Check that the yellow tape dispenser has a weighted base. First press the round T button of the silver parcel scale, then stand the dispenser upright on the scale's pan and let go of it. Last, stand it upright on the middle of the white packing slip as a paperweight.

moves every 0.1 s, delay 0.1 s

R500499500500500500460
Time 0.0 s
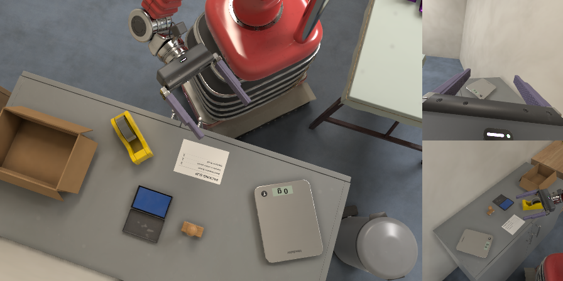C579 R505693301560511421423484439128

R503501496502499501460
R508505490504497502460
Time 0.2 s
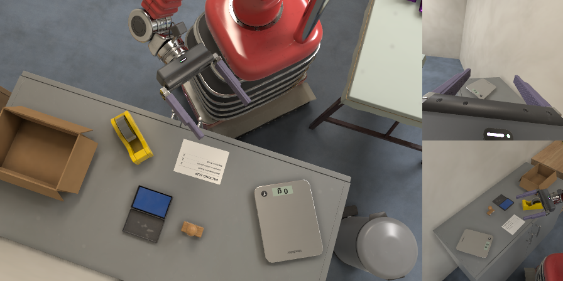C579 R505693300561512421423484438127

R514511483507495503500
R518517477511493505460
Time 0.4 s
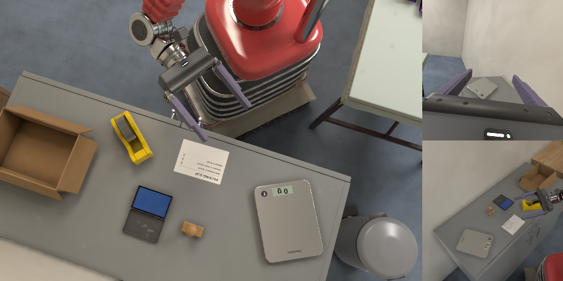C579 R507695297563517424425486435109

R520521475514494507460
R520524475515495508460
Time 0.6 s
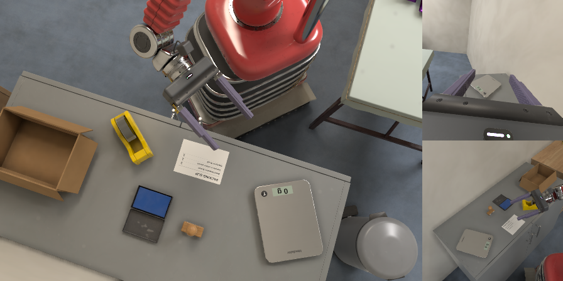C579 R511700291566527430430489430091

R519527478515497509460
R518530479516499510460
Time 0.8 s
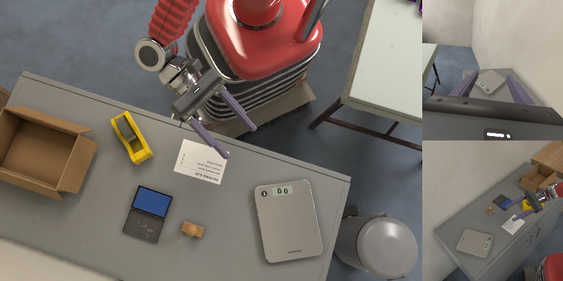C579 R515704287566535434432492427078

R516531482516500511460
R514533483515502511460
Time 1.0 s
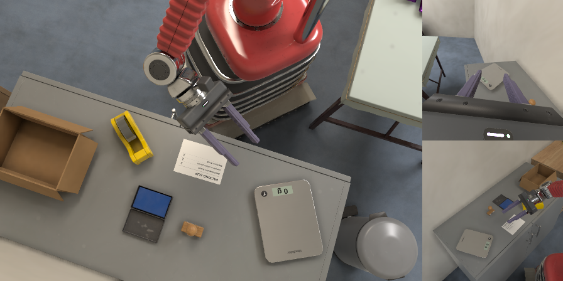C579 R519712282563550441433497426055

R513536485514503511460
R513539486514504512460
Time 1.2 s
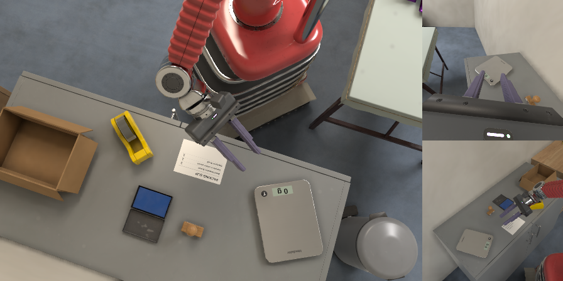C579 R522720279558561445432499427037

R511541487514505512462
R510543487512506512500
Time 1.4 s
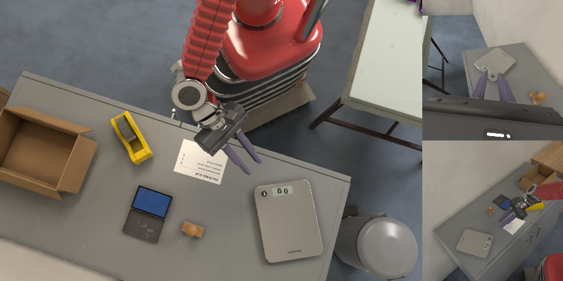C579 R524728276550571450429500429019

R509542489510505510500
R508537491508504509500
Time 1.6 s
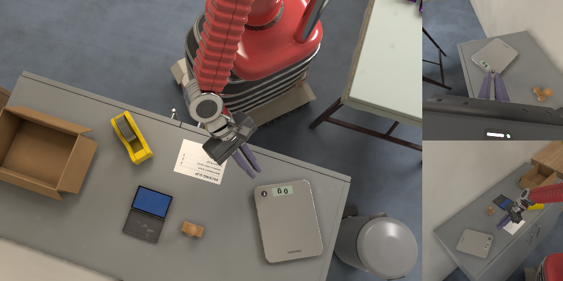C579 R526738274543578454427501432001

R506529494506503507500
R505522496504502504500
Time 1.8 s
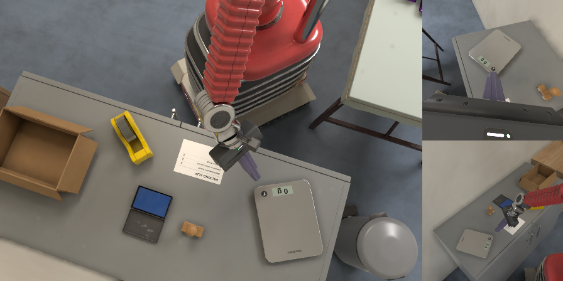C579 R527743272539581457426500433000

R503513498502501502500
R501505499
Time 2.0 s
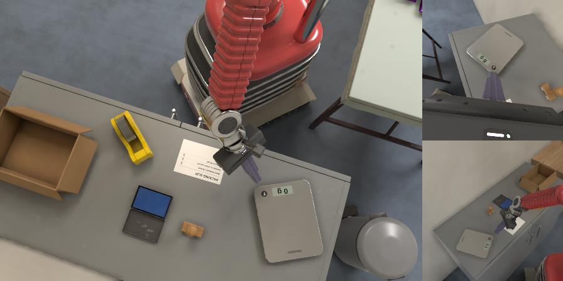C579 R528748272537583458425500434000

hold
R500500500
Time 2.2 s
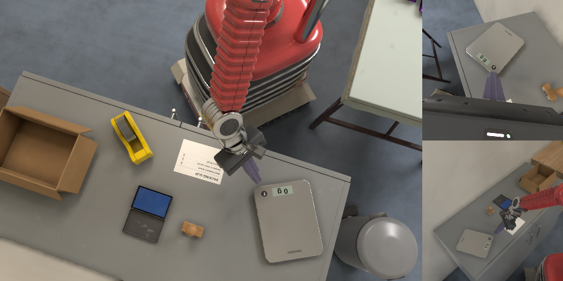C579 R528748271536583458425500434000

hold
hold
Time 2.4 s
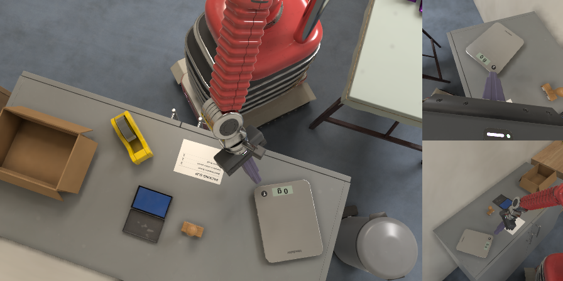C579 R528748271536583458425500434000

hold
hold
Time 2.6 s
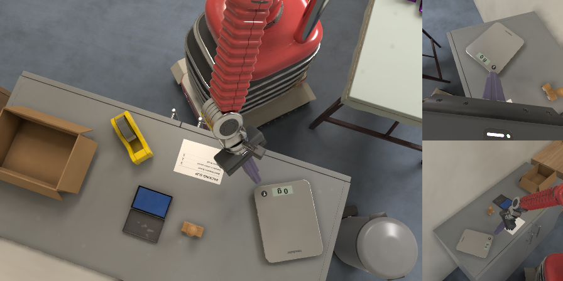C579 R528748271536583458425500434000

hold
R500497500
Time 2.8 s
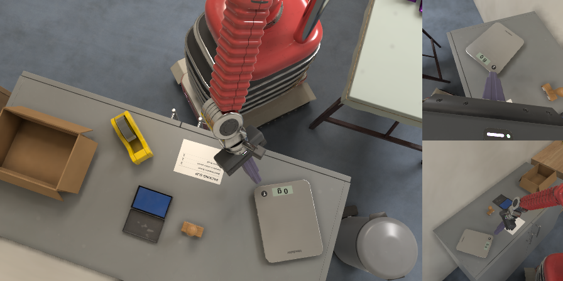C579 R528748271536583458425500434000

hold
hold
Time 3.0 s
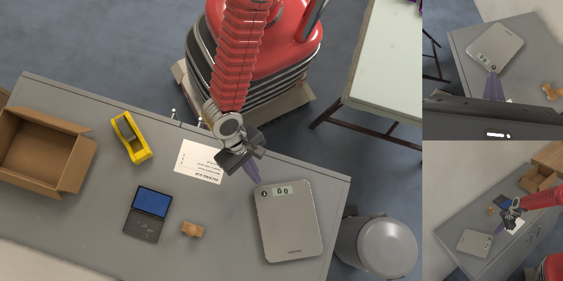C579 R528748271536583458425500434000

hold
R507503492
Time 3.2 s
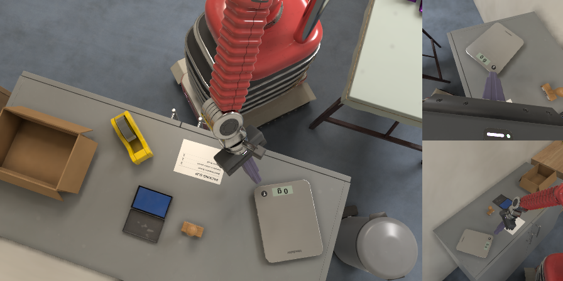C579 R528748271536583458425500434000

R514508483501500500500
R519514476
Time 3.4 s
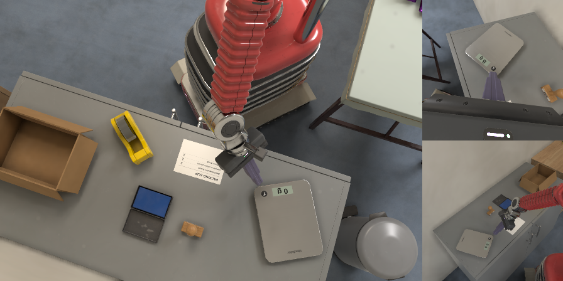C579 R530750268536584459425500434000

R519518475
R514522482
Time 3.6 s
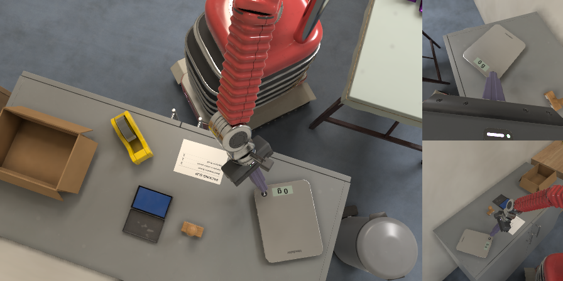C579 R534754263536584460425501434000

R508522491
R502517497
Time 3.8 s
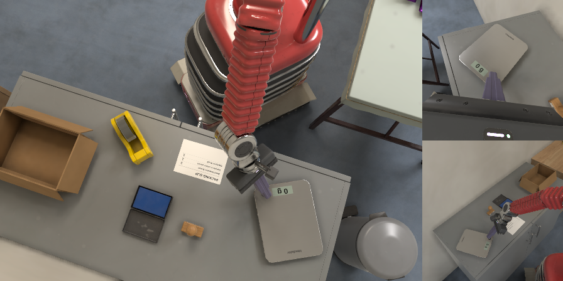C579 R536758261536584459425501434000

R500512500
R500506501
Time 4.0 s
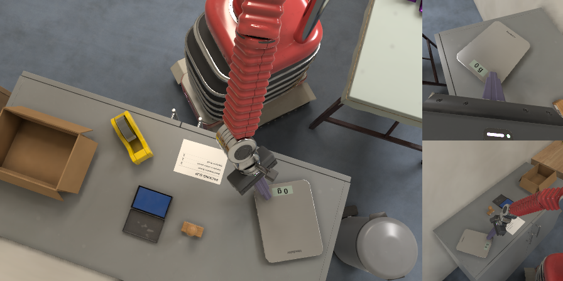C579 R536761260537584459425500434000

R500504501500501501500
hold
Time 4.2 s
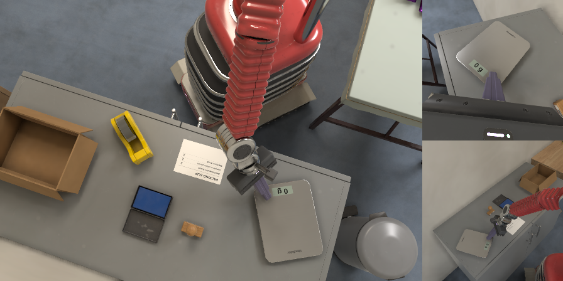C579 R536761260536583458425500434000

hold
R500497501500500500500
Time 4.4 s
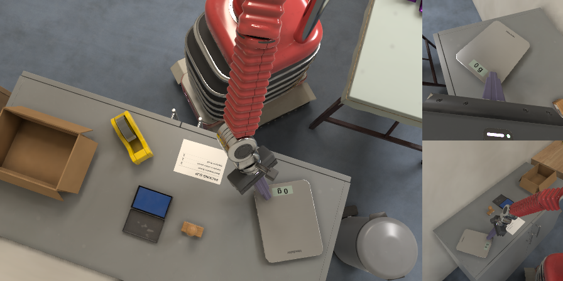C579 R536761260536584458424500435000

R499488501498500501540
R495475502496499501540
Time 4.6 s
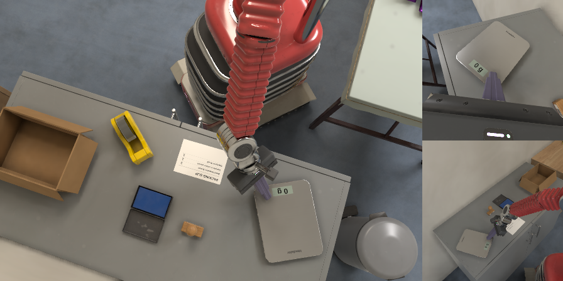C579 R536759261536583457424499435000

R490464504495499501540
R481458509495499501540
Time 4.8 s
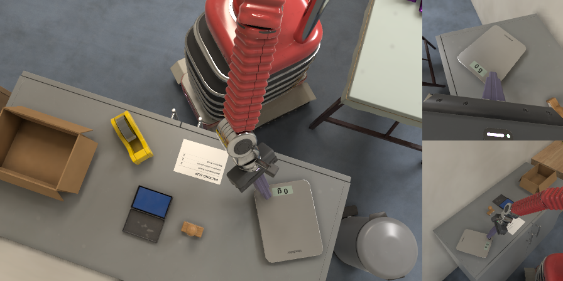C579 R534752261535582455425496434007

R473457513495500501540
R463465518497502501540
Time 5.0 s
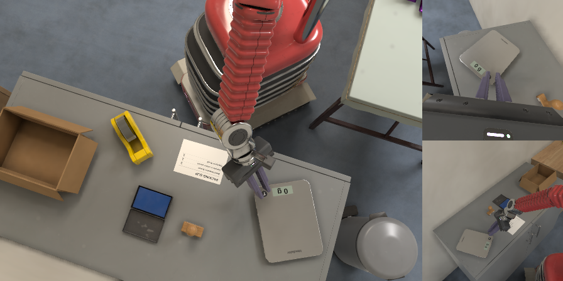C579 R529743264535580452425493434025

R456477522499503501540
R451487525501503500540
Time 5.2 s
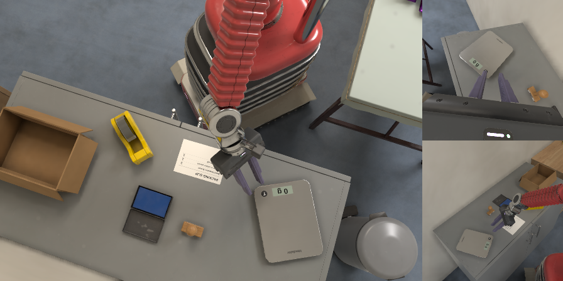C579 R520738268533580450424492436043

R450493526502503500540
R450497526502503500540
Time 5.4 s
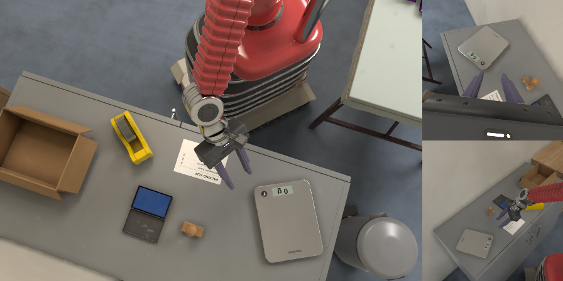C579 R510737274533580450422493437061

R450498526502503500500
R449499527503504500500
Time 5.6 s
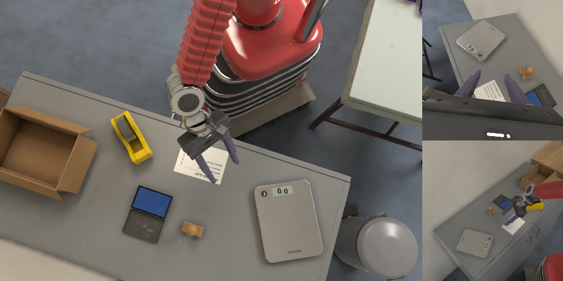C579 R500737279532581450421493439079

R449499527503504500500
R449500526503503500500
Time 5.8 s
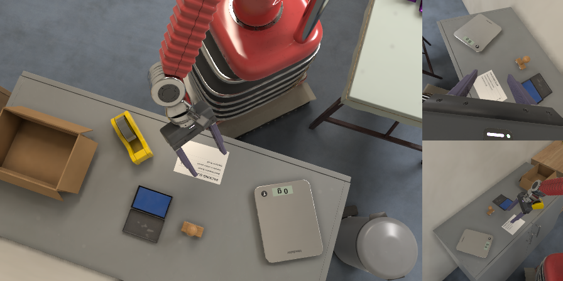C579 R489736285531581451419495441092

R449500526503503500500
R449499526502503500500
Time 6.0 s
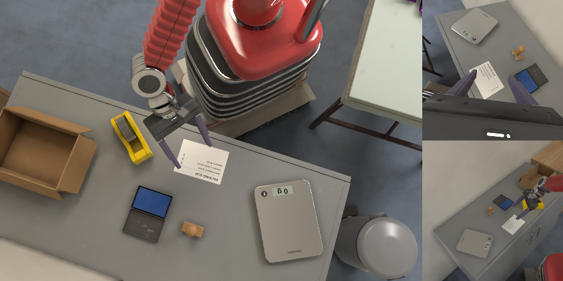C579 R479737291530582452418496443092

R450498526502503500500
R450499526502503500500
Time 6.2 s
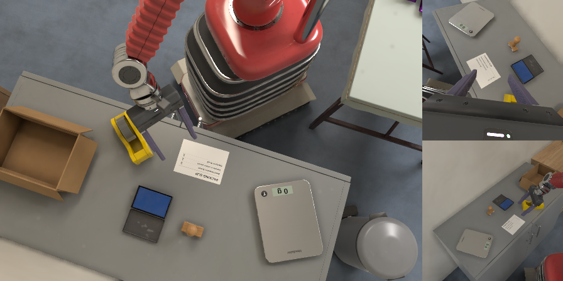C579 R468736296530582452417497444092

R450499527502502500500
R449499526502503501500
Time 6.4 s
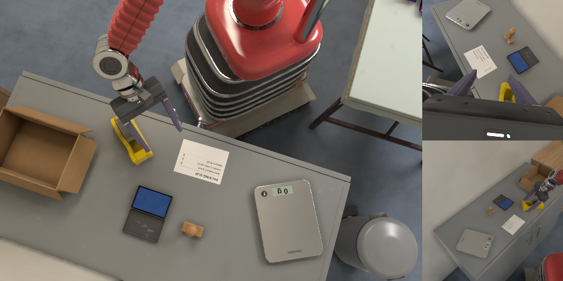C579 R458736302529583452416498446092

R450499526502503501500
R452499524501503501500
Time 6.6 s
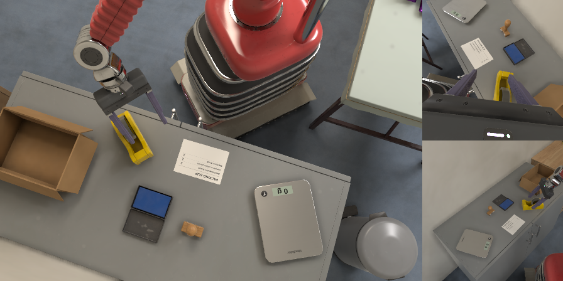C579 R448736307528584453415498447092

R456501522501503501500
R463503518501503501500
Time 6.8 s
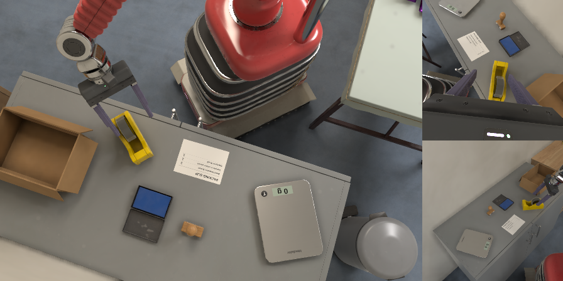C579 R438736312527584452414498449092

R470505514501502500500
R481508507
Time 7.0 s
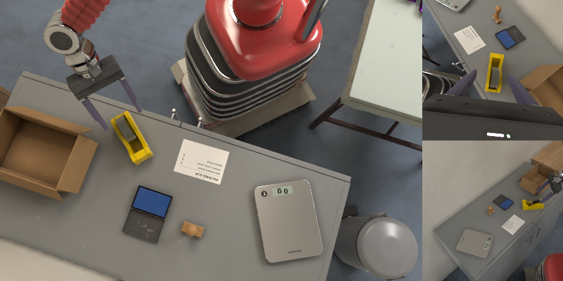C579 R432738315526584452413499450092

R490509502501500499500
R497506500
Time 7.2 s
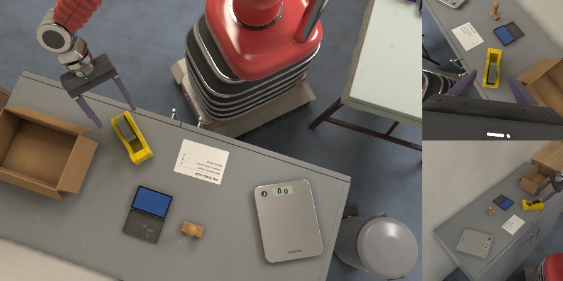C579 R430739316526584453413499451092

R499502500
hold
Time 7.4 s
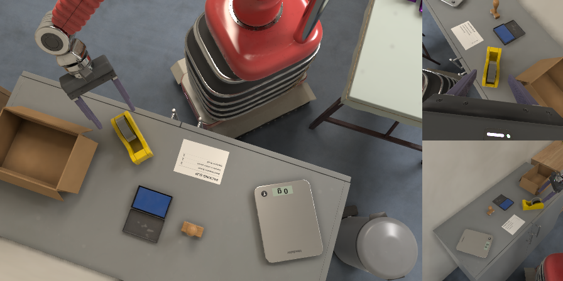C579 R429740316527584453413500450092

hold
R500499500
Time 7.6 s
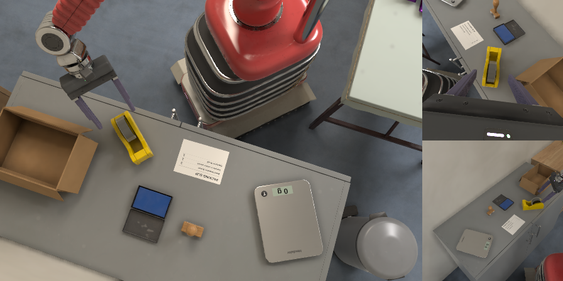C579 R429741316527584453413500450092

hold
R501500499
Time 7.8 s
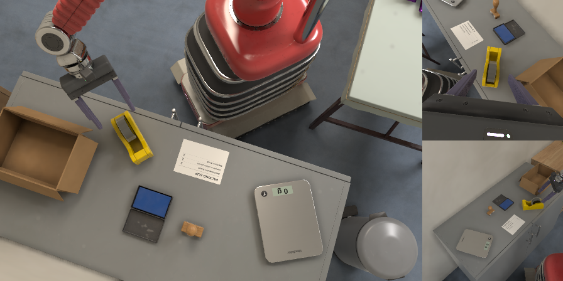C579 R429741316527584453413500450092

R504508496
R507517491
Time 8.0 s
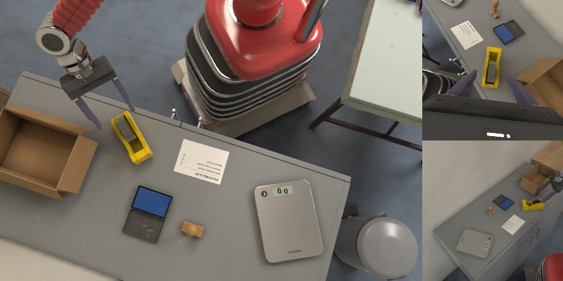C579 R430742315527584453413500451092

R510527486500499500500
R512533482
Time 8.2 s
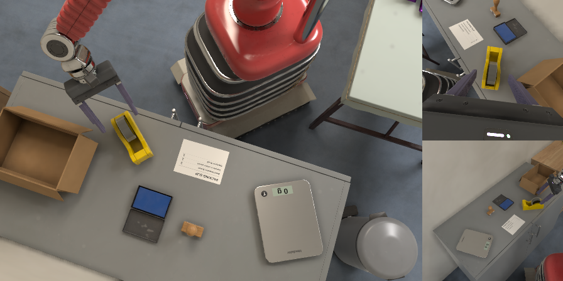C579 R431747312527584453413500450092

R513534482
R511530484500500500475
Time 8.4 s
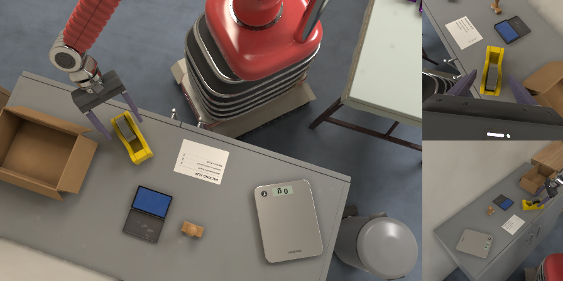C579 R434755309527584454414500450092

R508523487
R506517490
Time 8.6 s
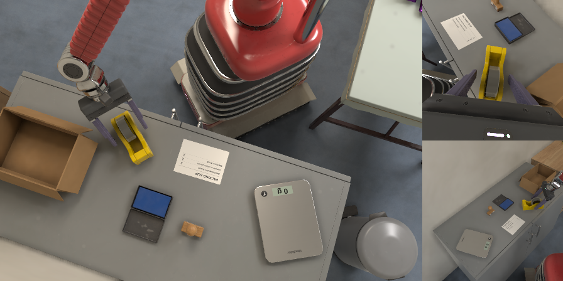C579 R436760306528584454414501450092

R504507495
R502502498
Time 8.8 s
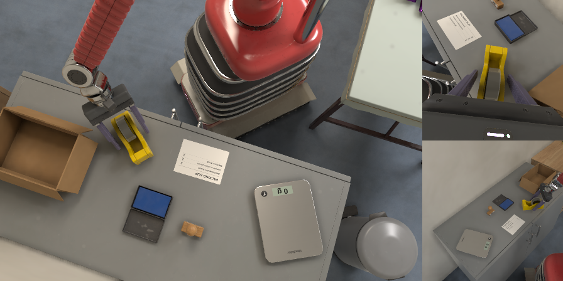C579 R437763304527584454414500450078

hold
R500499500500500500460
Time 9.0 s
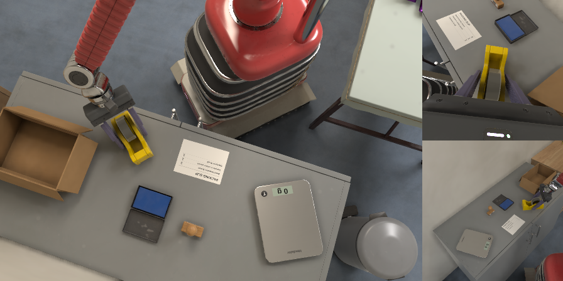C579 R437763304527584454414500450067

R500498501500500500460
R500498501500500500460
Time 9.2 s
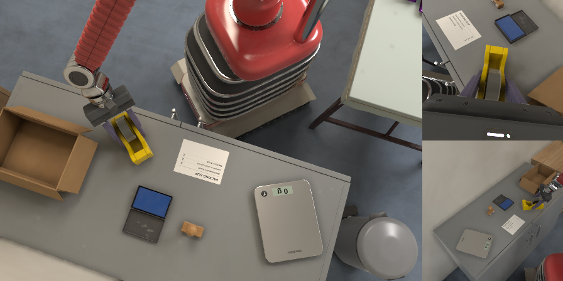C579 R437763304527584454414500450057

R500498500500500500490
R500497500500500500490
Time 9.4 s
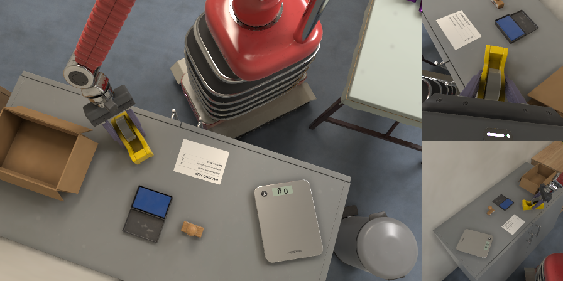C579 R437763304527584454414500450057

R500492500500500500490
R500485500
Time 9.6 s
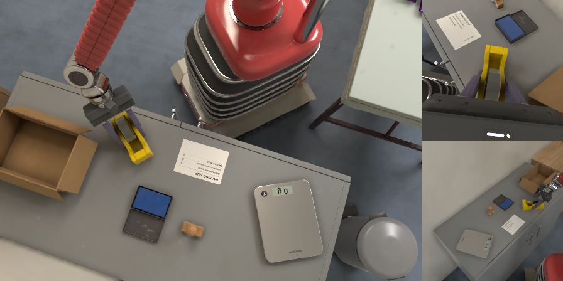C579 R437763304527584454414500450057

R500478500
R500474501
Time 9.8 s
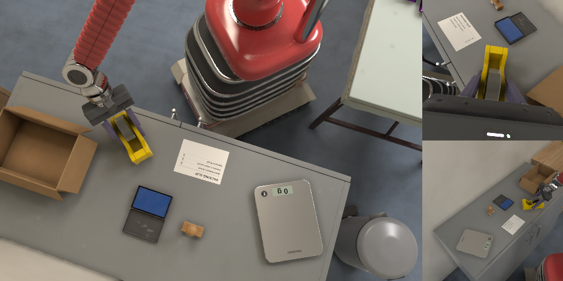C579 R437760304527584454414500450057

R500475501
R500480500
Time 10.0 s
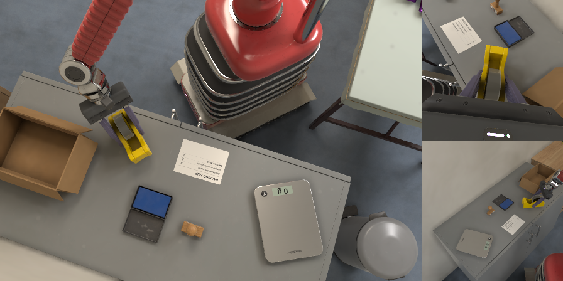C579 R437754304527584454414500450057

R500488500
hold
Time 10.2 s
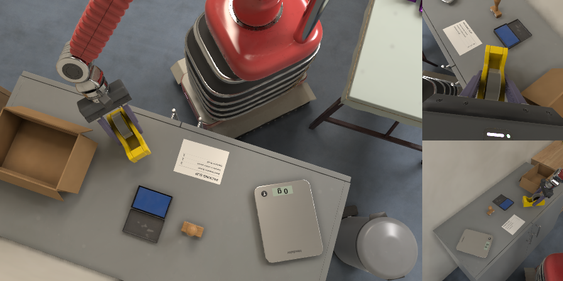C579 R436751304527584454414500450057

hold
hold
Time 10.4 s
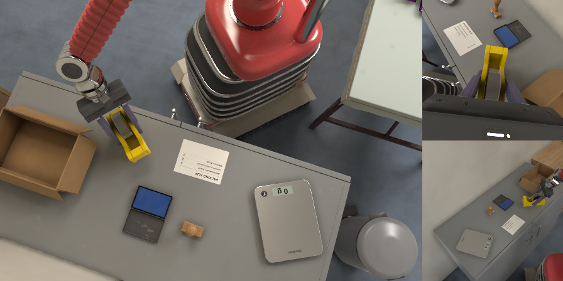C579 R437751304527584454414500450057

R503489499
R509480496
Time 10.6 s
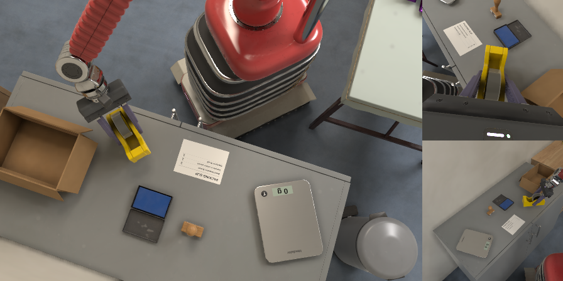C579 R437751304527584454414500450057

R521480489499499500500
R534486481499498500500
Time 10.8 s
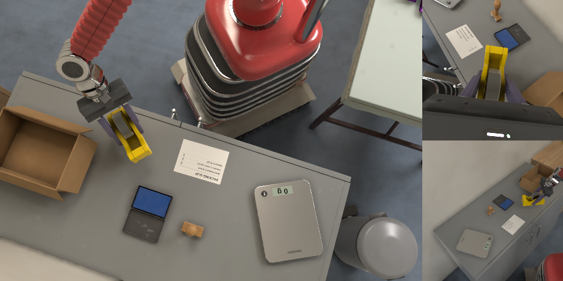C579 R440746302527584454414500449057

R544493476500498500500
R548495474500498500500
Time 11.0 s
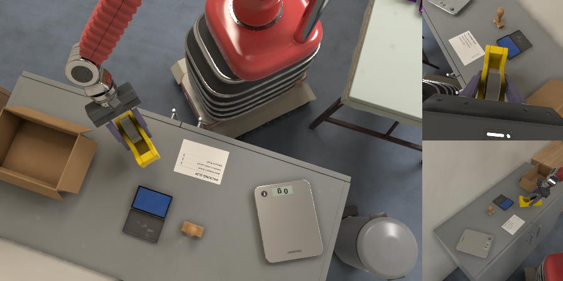C579 R449745297528584454415500448057

R549497473499497500500
R549497473
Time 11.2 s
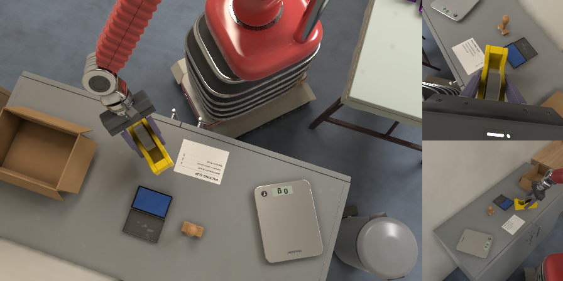C579 R459745291528584455416500447057

R549497474499497499500
R549496474500497499500
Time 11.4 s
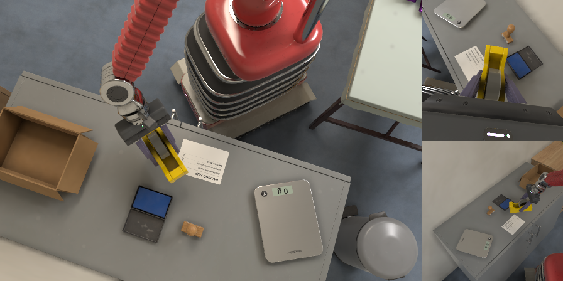C579 R467745287529584455416499446057

R549497473500497499500
R550497473499497500500
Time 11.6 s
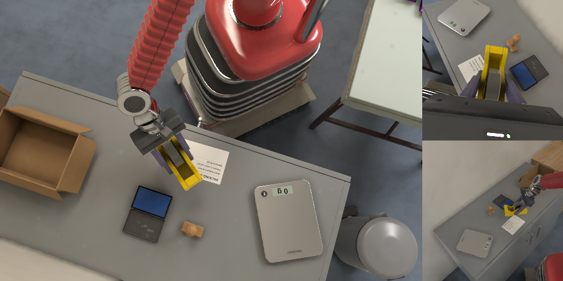C579 R479745280530585456418500443057

R549497473499497500500
R549496473499497499500
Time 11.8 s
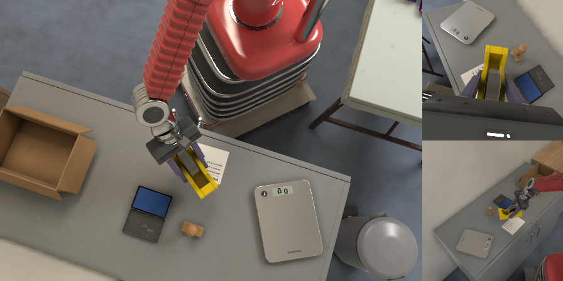C579 R489745274531584456419499442057

R549496473499497499500
R549497473499497499500
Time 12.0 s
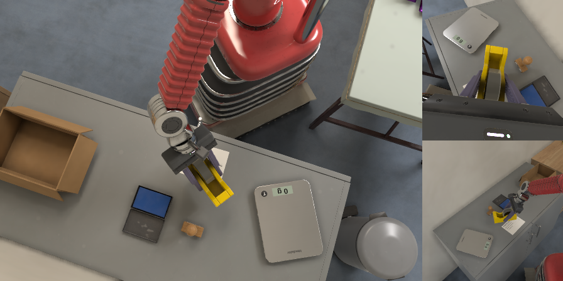C579 R499745268532584457420500440057

R549497473500497500500
R549497473500497500500
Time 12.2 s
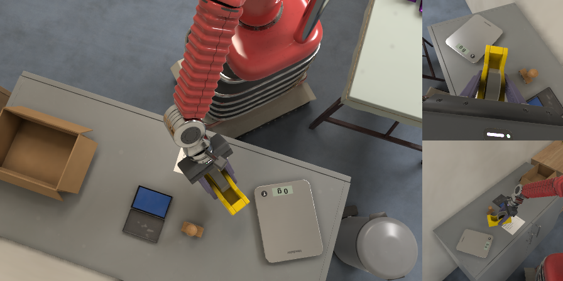C579 R509745263533584458421500438057

R549496473499497499500
R548497473499497499500
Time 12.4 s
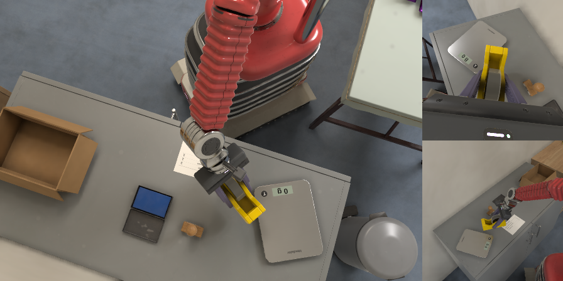C579 R517745258533585458422500437057

R548497472499497499500
R549497472499497500500
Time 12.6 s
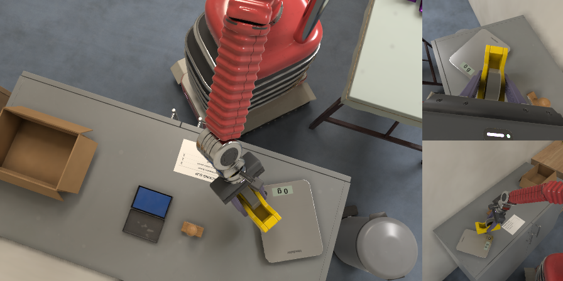C579 R530745251535584459424500435057

R548498473499498500500
R547501474499498499500
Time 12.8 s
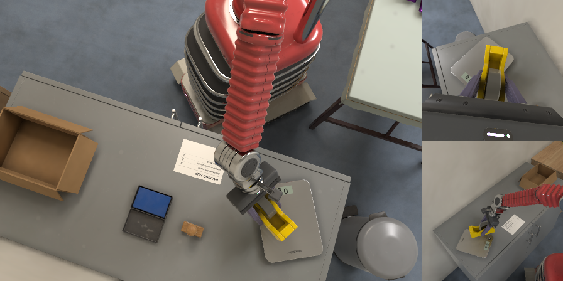C579 R540746245535584459425499434057

R540510478
R530519482499499499500
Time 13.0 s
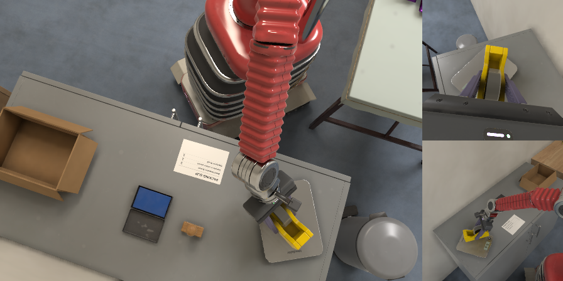C579 R548748240536584460426500433057

R517523489499499500500
R508523495
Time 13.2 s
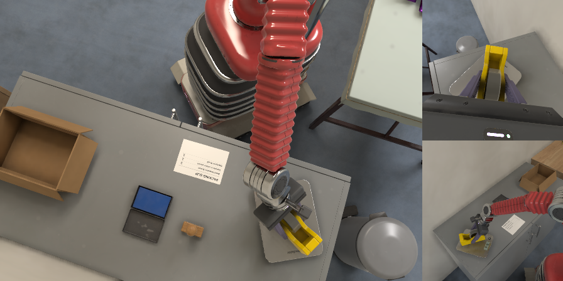C579 R552752238536584460426500433057

R502517498
R499512500
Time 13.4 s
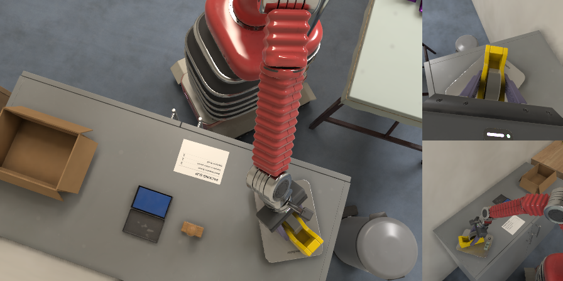C579 R554758237537584460426499432057

R499504500
hold
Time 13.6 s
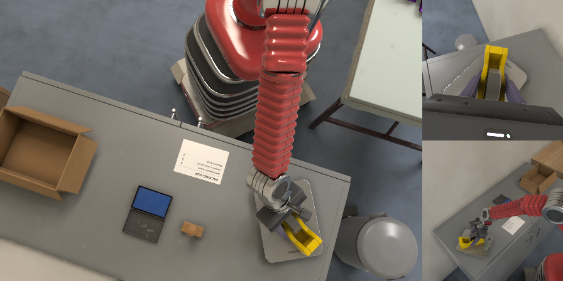C579 R554758237537584460426500432058

hold
R499503500500500501540
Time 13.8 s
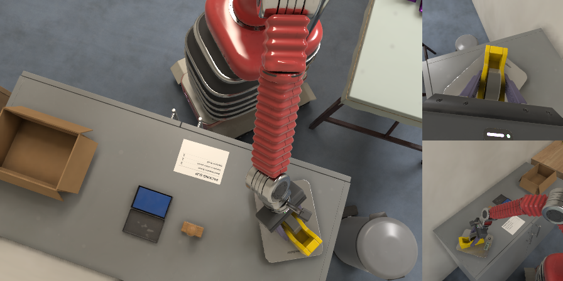C579 R554758237537584460426500432058

R499503500500500501540
R499503500500500501540
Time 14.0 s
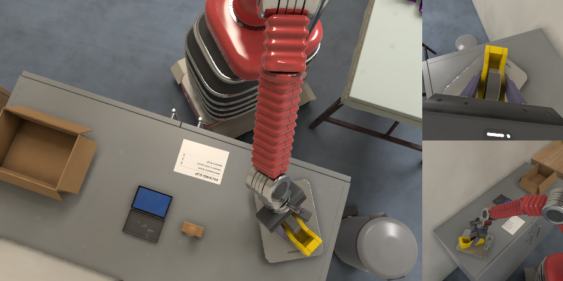C579 R554759237537584460426500432061

R499502500499500500540
R500499500499500500540
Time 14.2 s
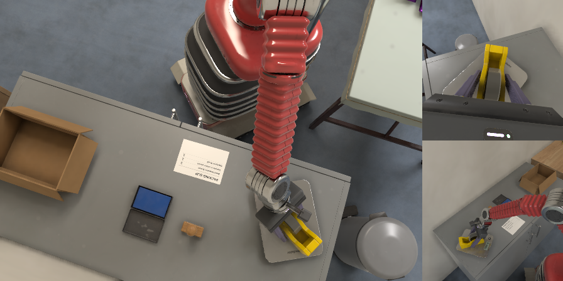C579 R553759237537584460426500432079

hold
hold
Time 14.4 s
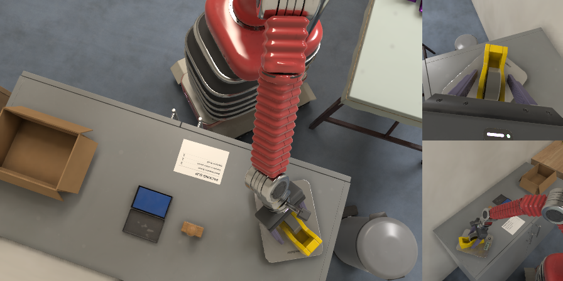C579 R553759237537584459426499432097

R500499501
hold
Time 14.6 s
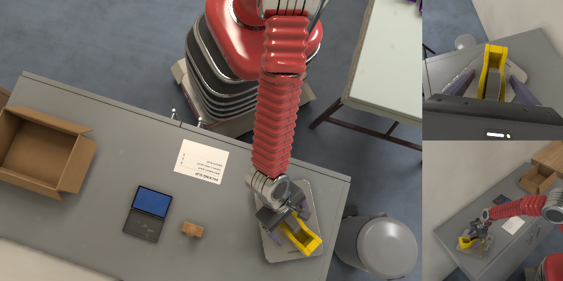C579 R553759237536584459426499432110

hold
R500498500
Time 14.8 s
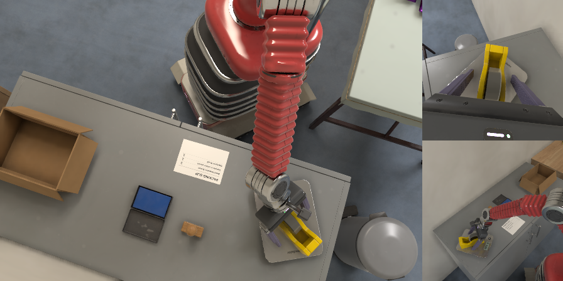C579 R553759237536584459426499432110

R500497500
R500497500
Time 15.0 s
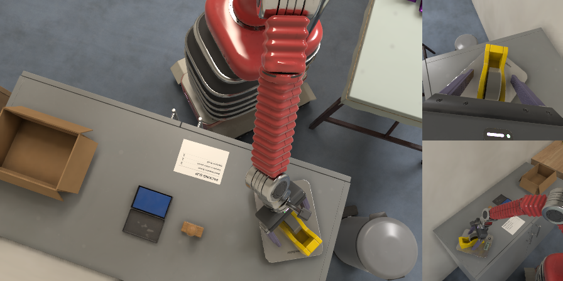C579 R553759237537584459426499432110

hold
hold
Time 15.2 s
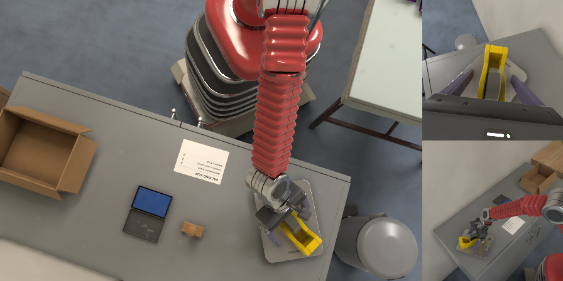C579 R553759237537584459426499432110

hold
R500498500500500500460
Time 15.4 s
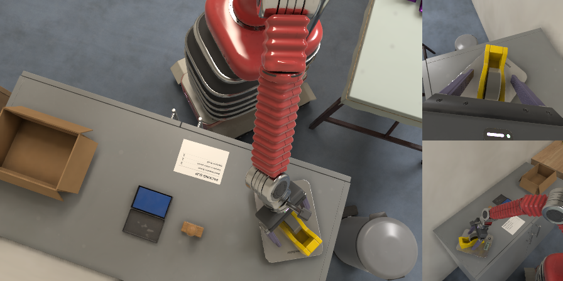C579 R553759237537584459426499432110

R500498500500500500460
R500499500500500500460
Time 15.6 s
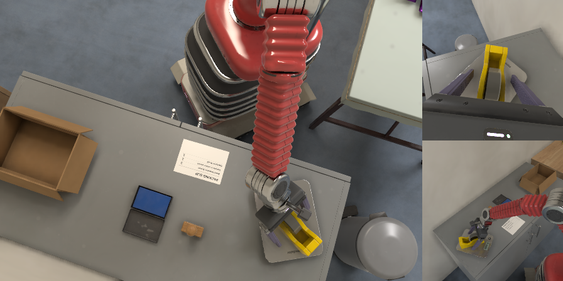C579 R553759237537584459426499432110

hold
R500499500500500500460
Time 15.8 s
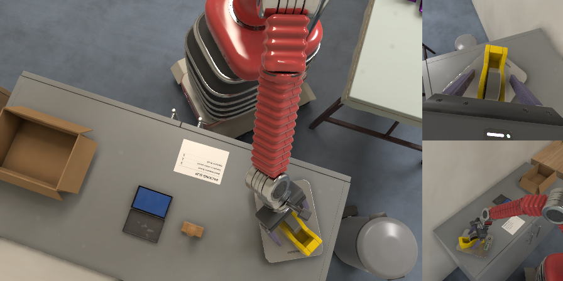C579 R553759237537584459426499432098

R500499500500500500460
R500499500500500500460
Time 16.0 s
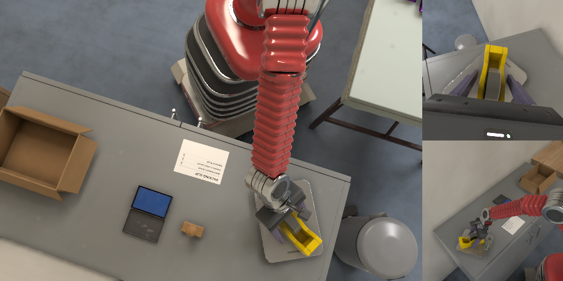C579 R553759237537584459426499432076

R500499500500500500460
R500498500500500500460
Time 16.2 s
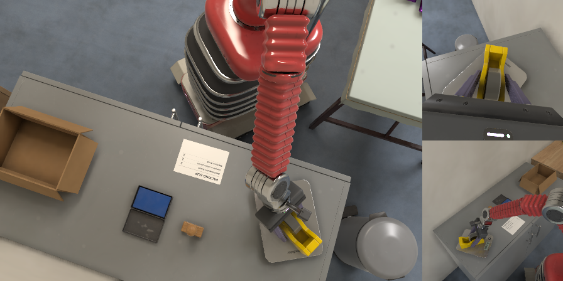C579 R553759237537584459426499432064

R500499500500500500460
R500499500500500500460
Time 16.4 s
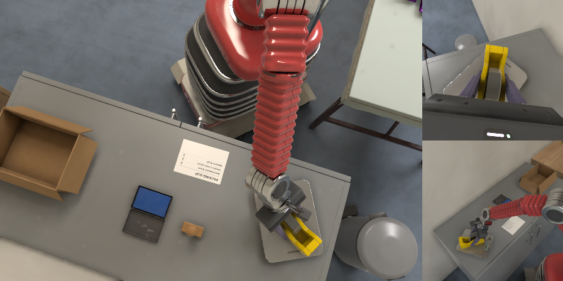C579 R553759237537584460426500432058

R500499500500500500490
R500495500500500501490
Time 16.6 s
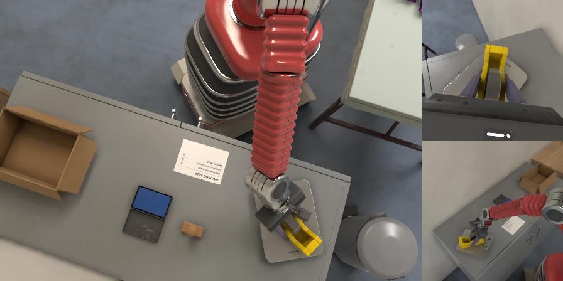C579 R553759237537584460426500432058

R500489500500500501490
R500482500
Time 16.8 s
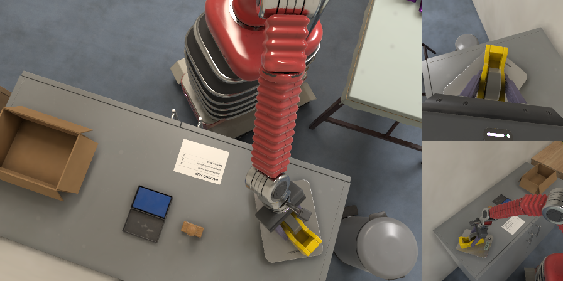C579 R553758237536584460426500432058

R500476500
R500474500
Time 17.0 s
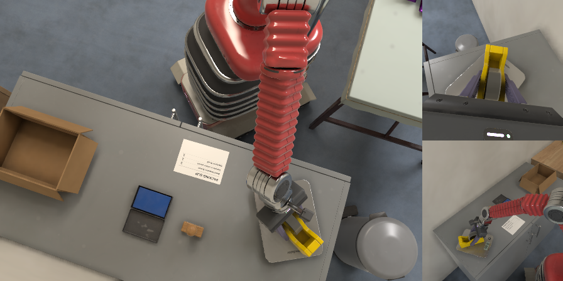C579 R553754237536584460426499432058

R500476500
R500483500
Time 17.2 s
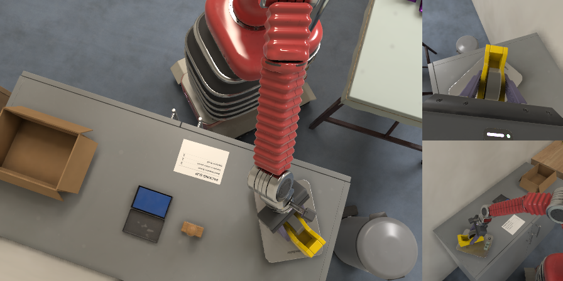C579 R553749237536584460426499432058

hold
R500496500
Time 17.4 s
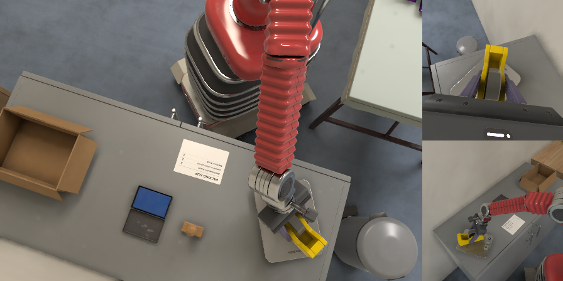C579 R553748237536584460426499432058

hold
R500497500499500499500
hold
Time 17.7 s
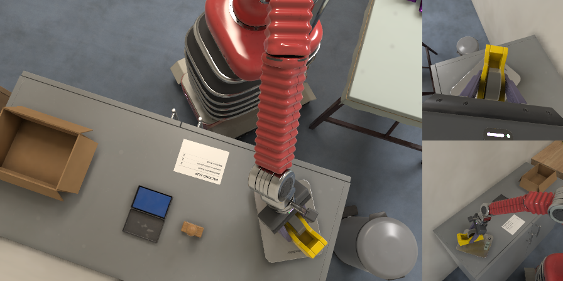C579 R553747237536584460426499432058

hold
R500497501
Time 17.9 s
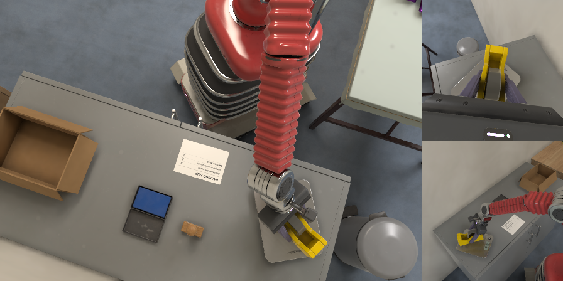C579 R553748237537584459426499432058

R496495504
R489490508500501500500
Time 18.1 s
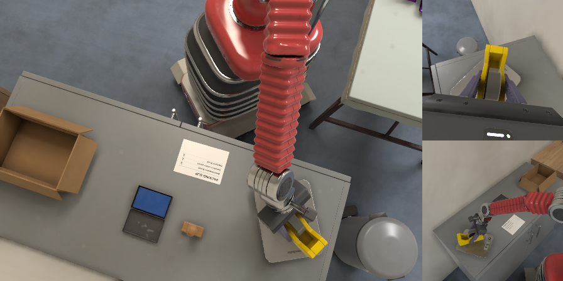C579 R553747238537584460426499432058

R479489515500502500500
R469492523500503500500
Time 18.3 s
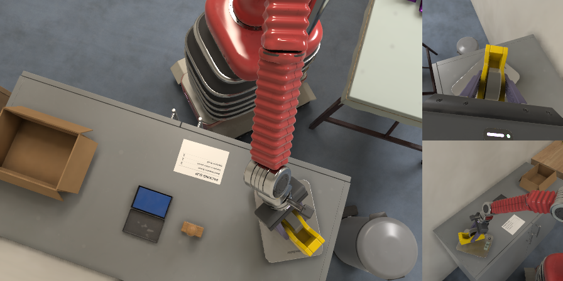C579 R549745240536584459426499433058

R460497530500503500500
R455498533500504500500
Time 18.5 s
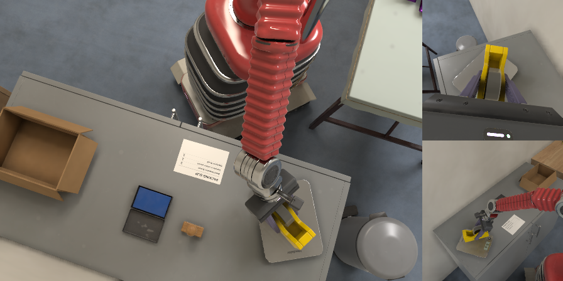C579 R541745246535584458424499435058

R454498534501505500500
R454497535501505500500
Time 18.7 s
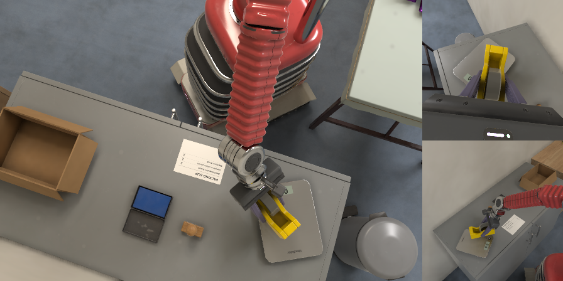C579 R532745253534584457422500438058

R454498535501505500500
R453498535500505500500
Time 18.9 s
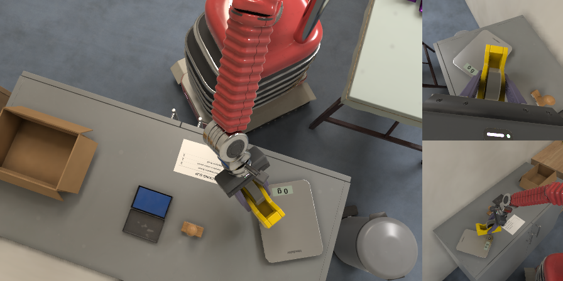C579 R523745261533584456420500440058

R453498534500505500500
R453498534500505501500
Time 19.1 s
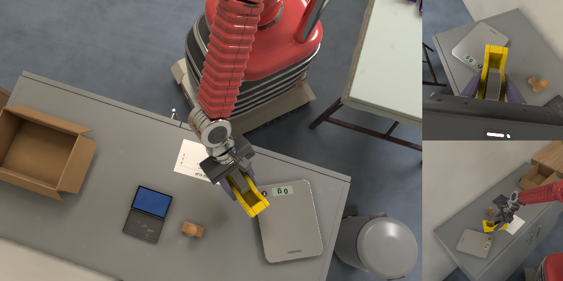C579 R513745268531584455418500443058

R453501534501505501500
R454505534501505500500
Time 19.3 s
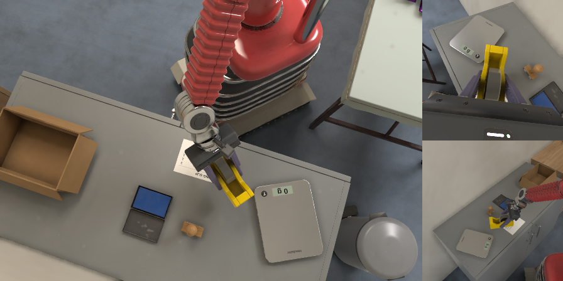C579 R503745275529584454416500446058

R459514530501504500500
R468525524500504500500
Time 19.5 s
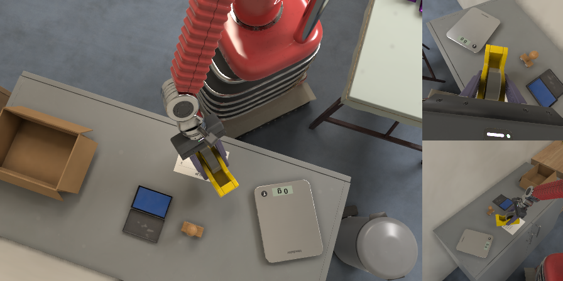C579 R495748281528584453414500449058

R479531516
R489530509
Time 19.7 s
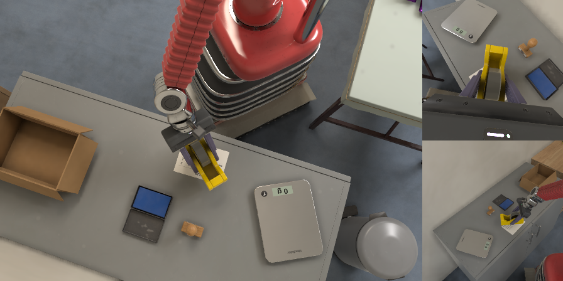C579 R491753284527584453413500451058

R495524504501501501500
R499517502
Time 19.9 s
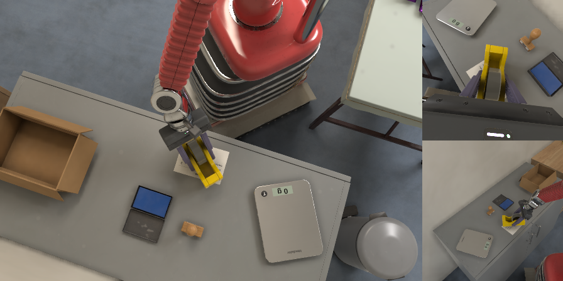C579 R489759286527584453413500451058

R500509501
hold
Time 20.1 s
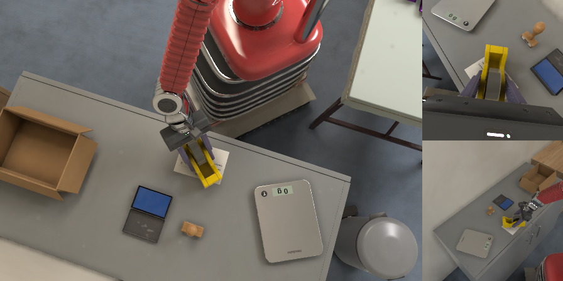C579 R489763286526584453412500452058

R500500501500500500500
hold
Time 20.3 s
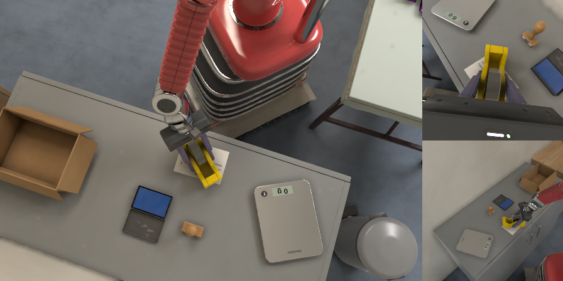C579 R489763286526584453412500452058

hold
hold
R500501500500500500540
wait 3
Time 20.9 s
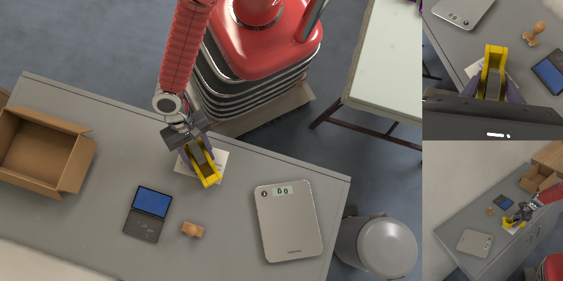C579 R489763286526584453412500452058

hold
hold
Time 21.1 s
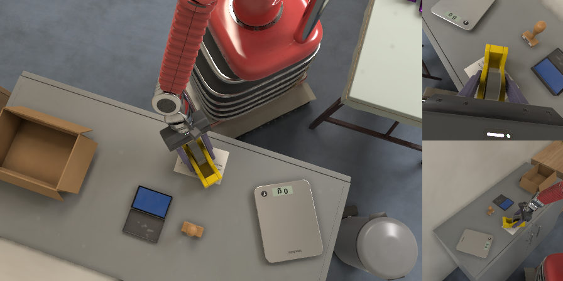C579 R489764286526584453412500452071

hold
hold
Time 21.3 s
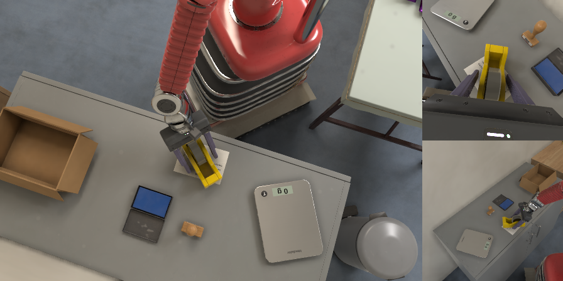C579 R489764286526584453412500452089

hold
hold
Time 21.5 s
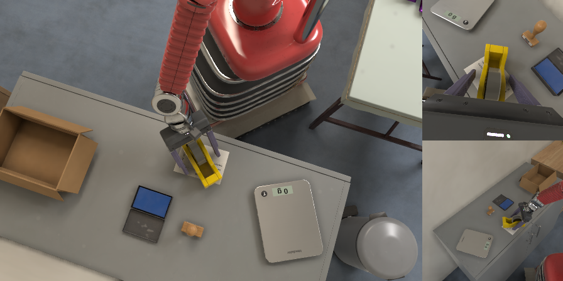C579 R489764286526584453412500452098

R499493502
R497482506
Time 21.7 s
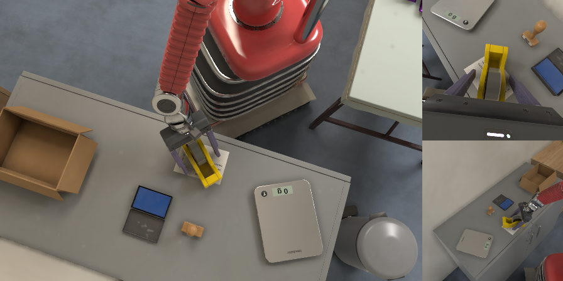C579 R489763286526584453412500452098

R494470512
R491460516
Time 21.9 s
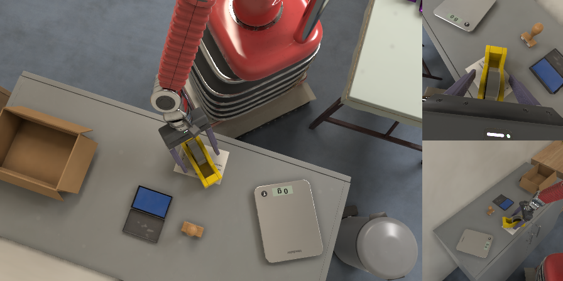C579 R488757288526584453412500452098

R489454519
R489450521
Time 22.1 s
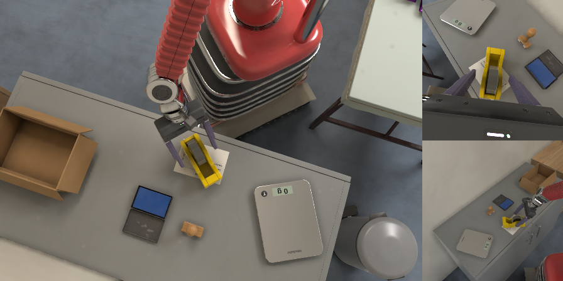C579 R485748292526584452412500452098

R489452520
R490457518
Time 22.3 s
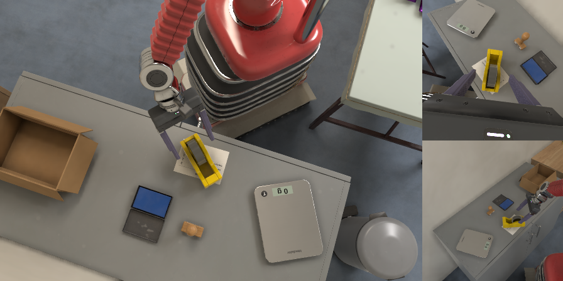C579 R483738296526584452412500452098

R492464515
R493471512
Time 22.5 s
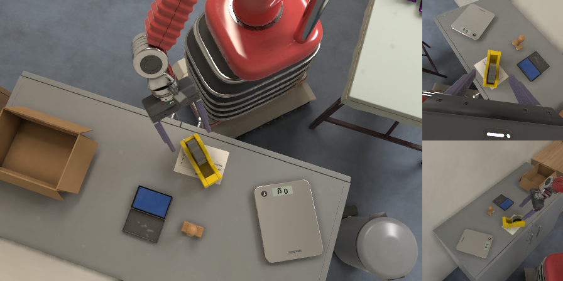C579 R481731300526584452412500452098

R495481508
R498491504
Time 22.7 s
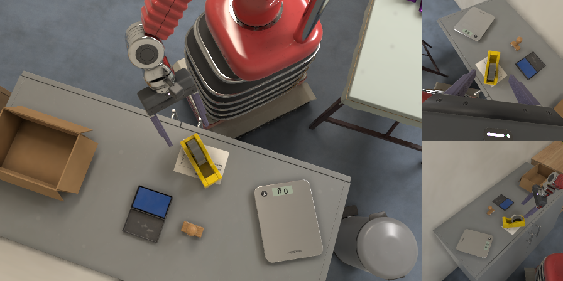C579 R480726302526584453412500452098

hold
hold
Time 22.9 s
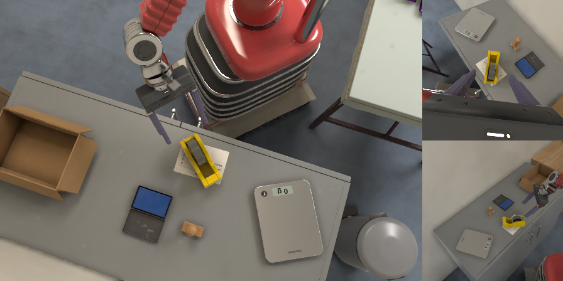C579 R480726302526584453412500452098

hold
hold
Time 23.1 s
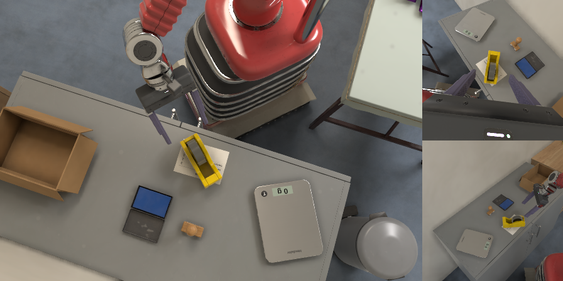C579 R480726302526584453412500452098

hold
hold
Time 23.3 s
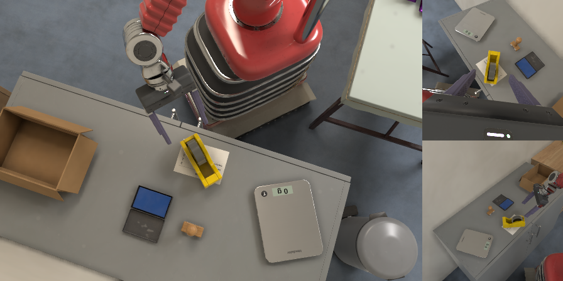C579 R480726302526584453412500452098

hold
hold
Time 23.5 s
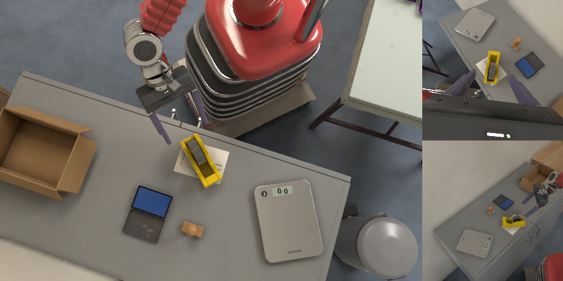C579 R480726302526584453412500452098

done
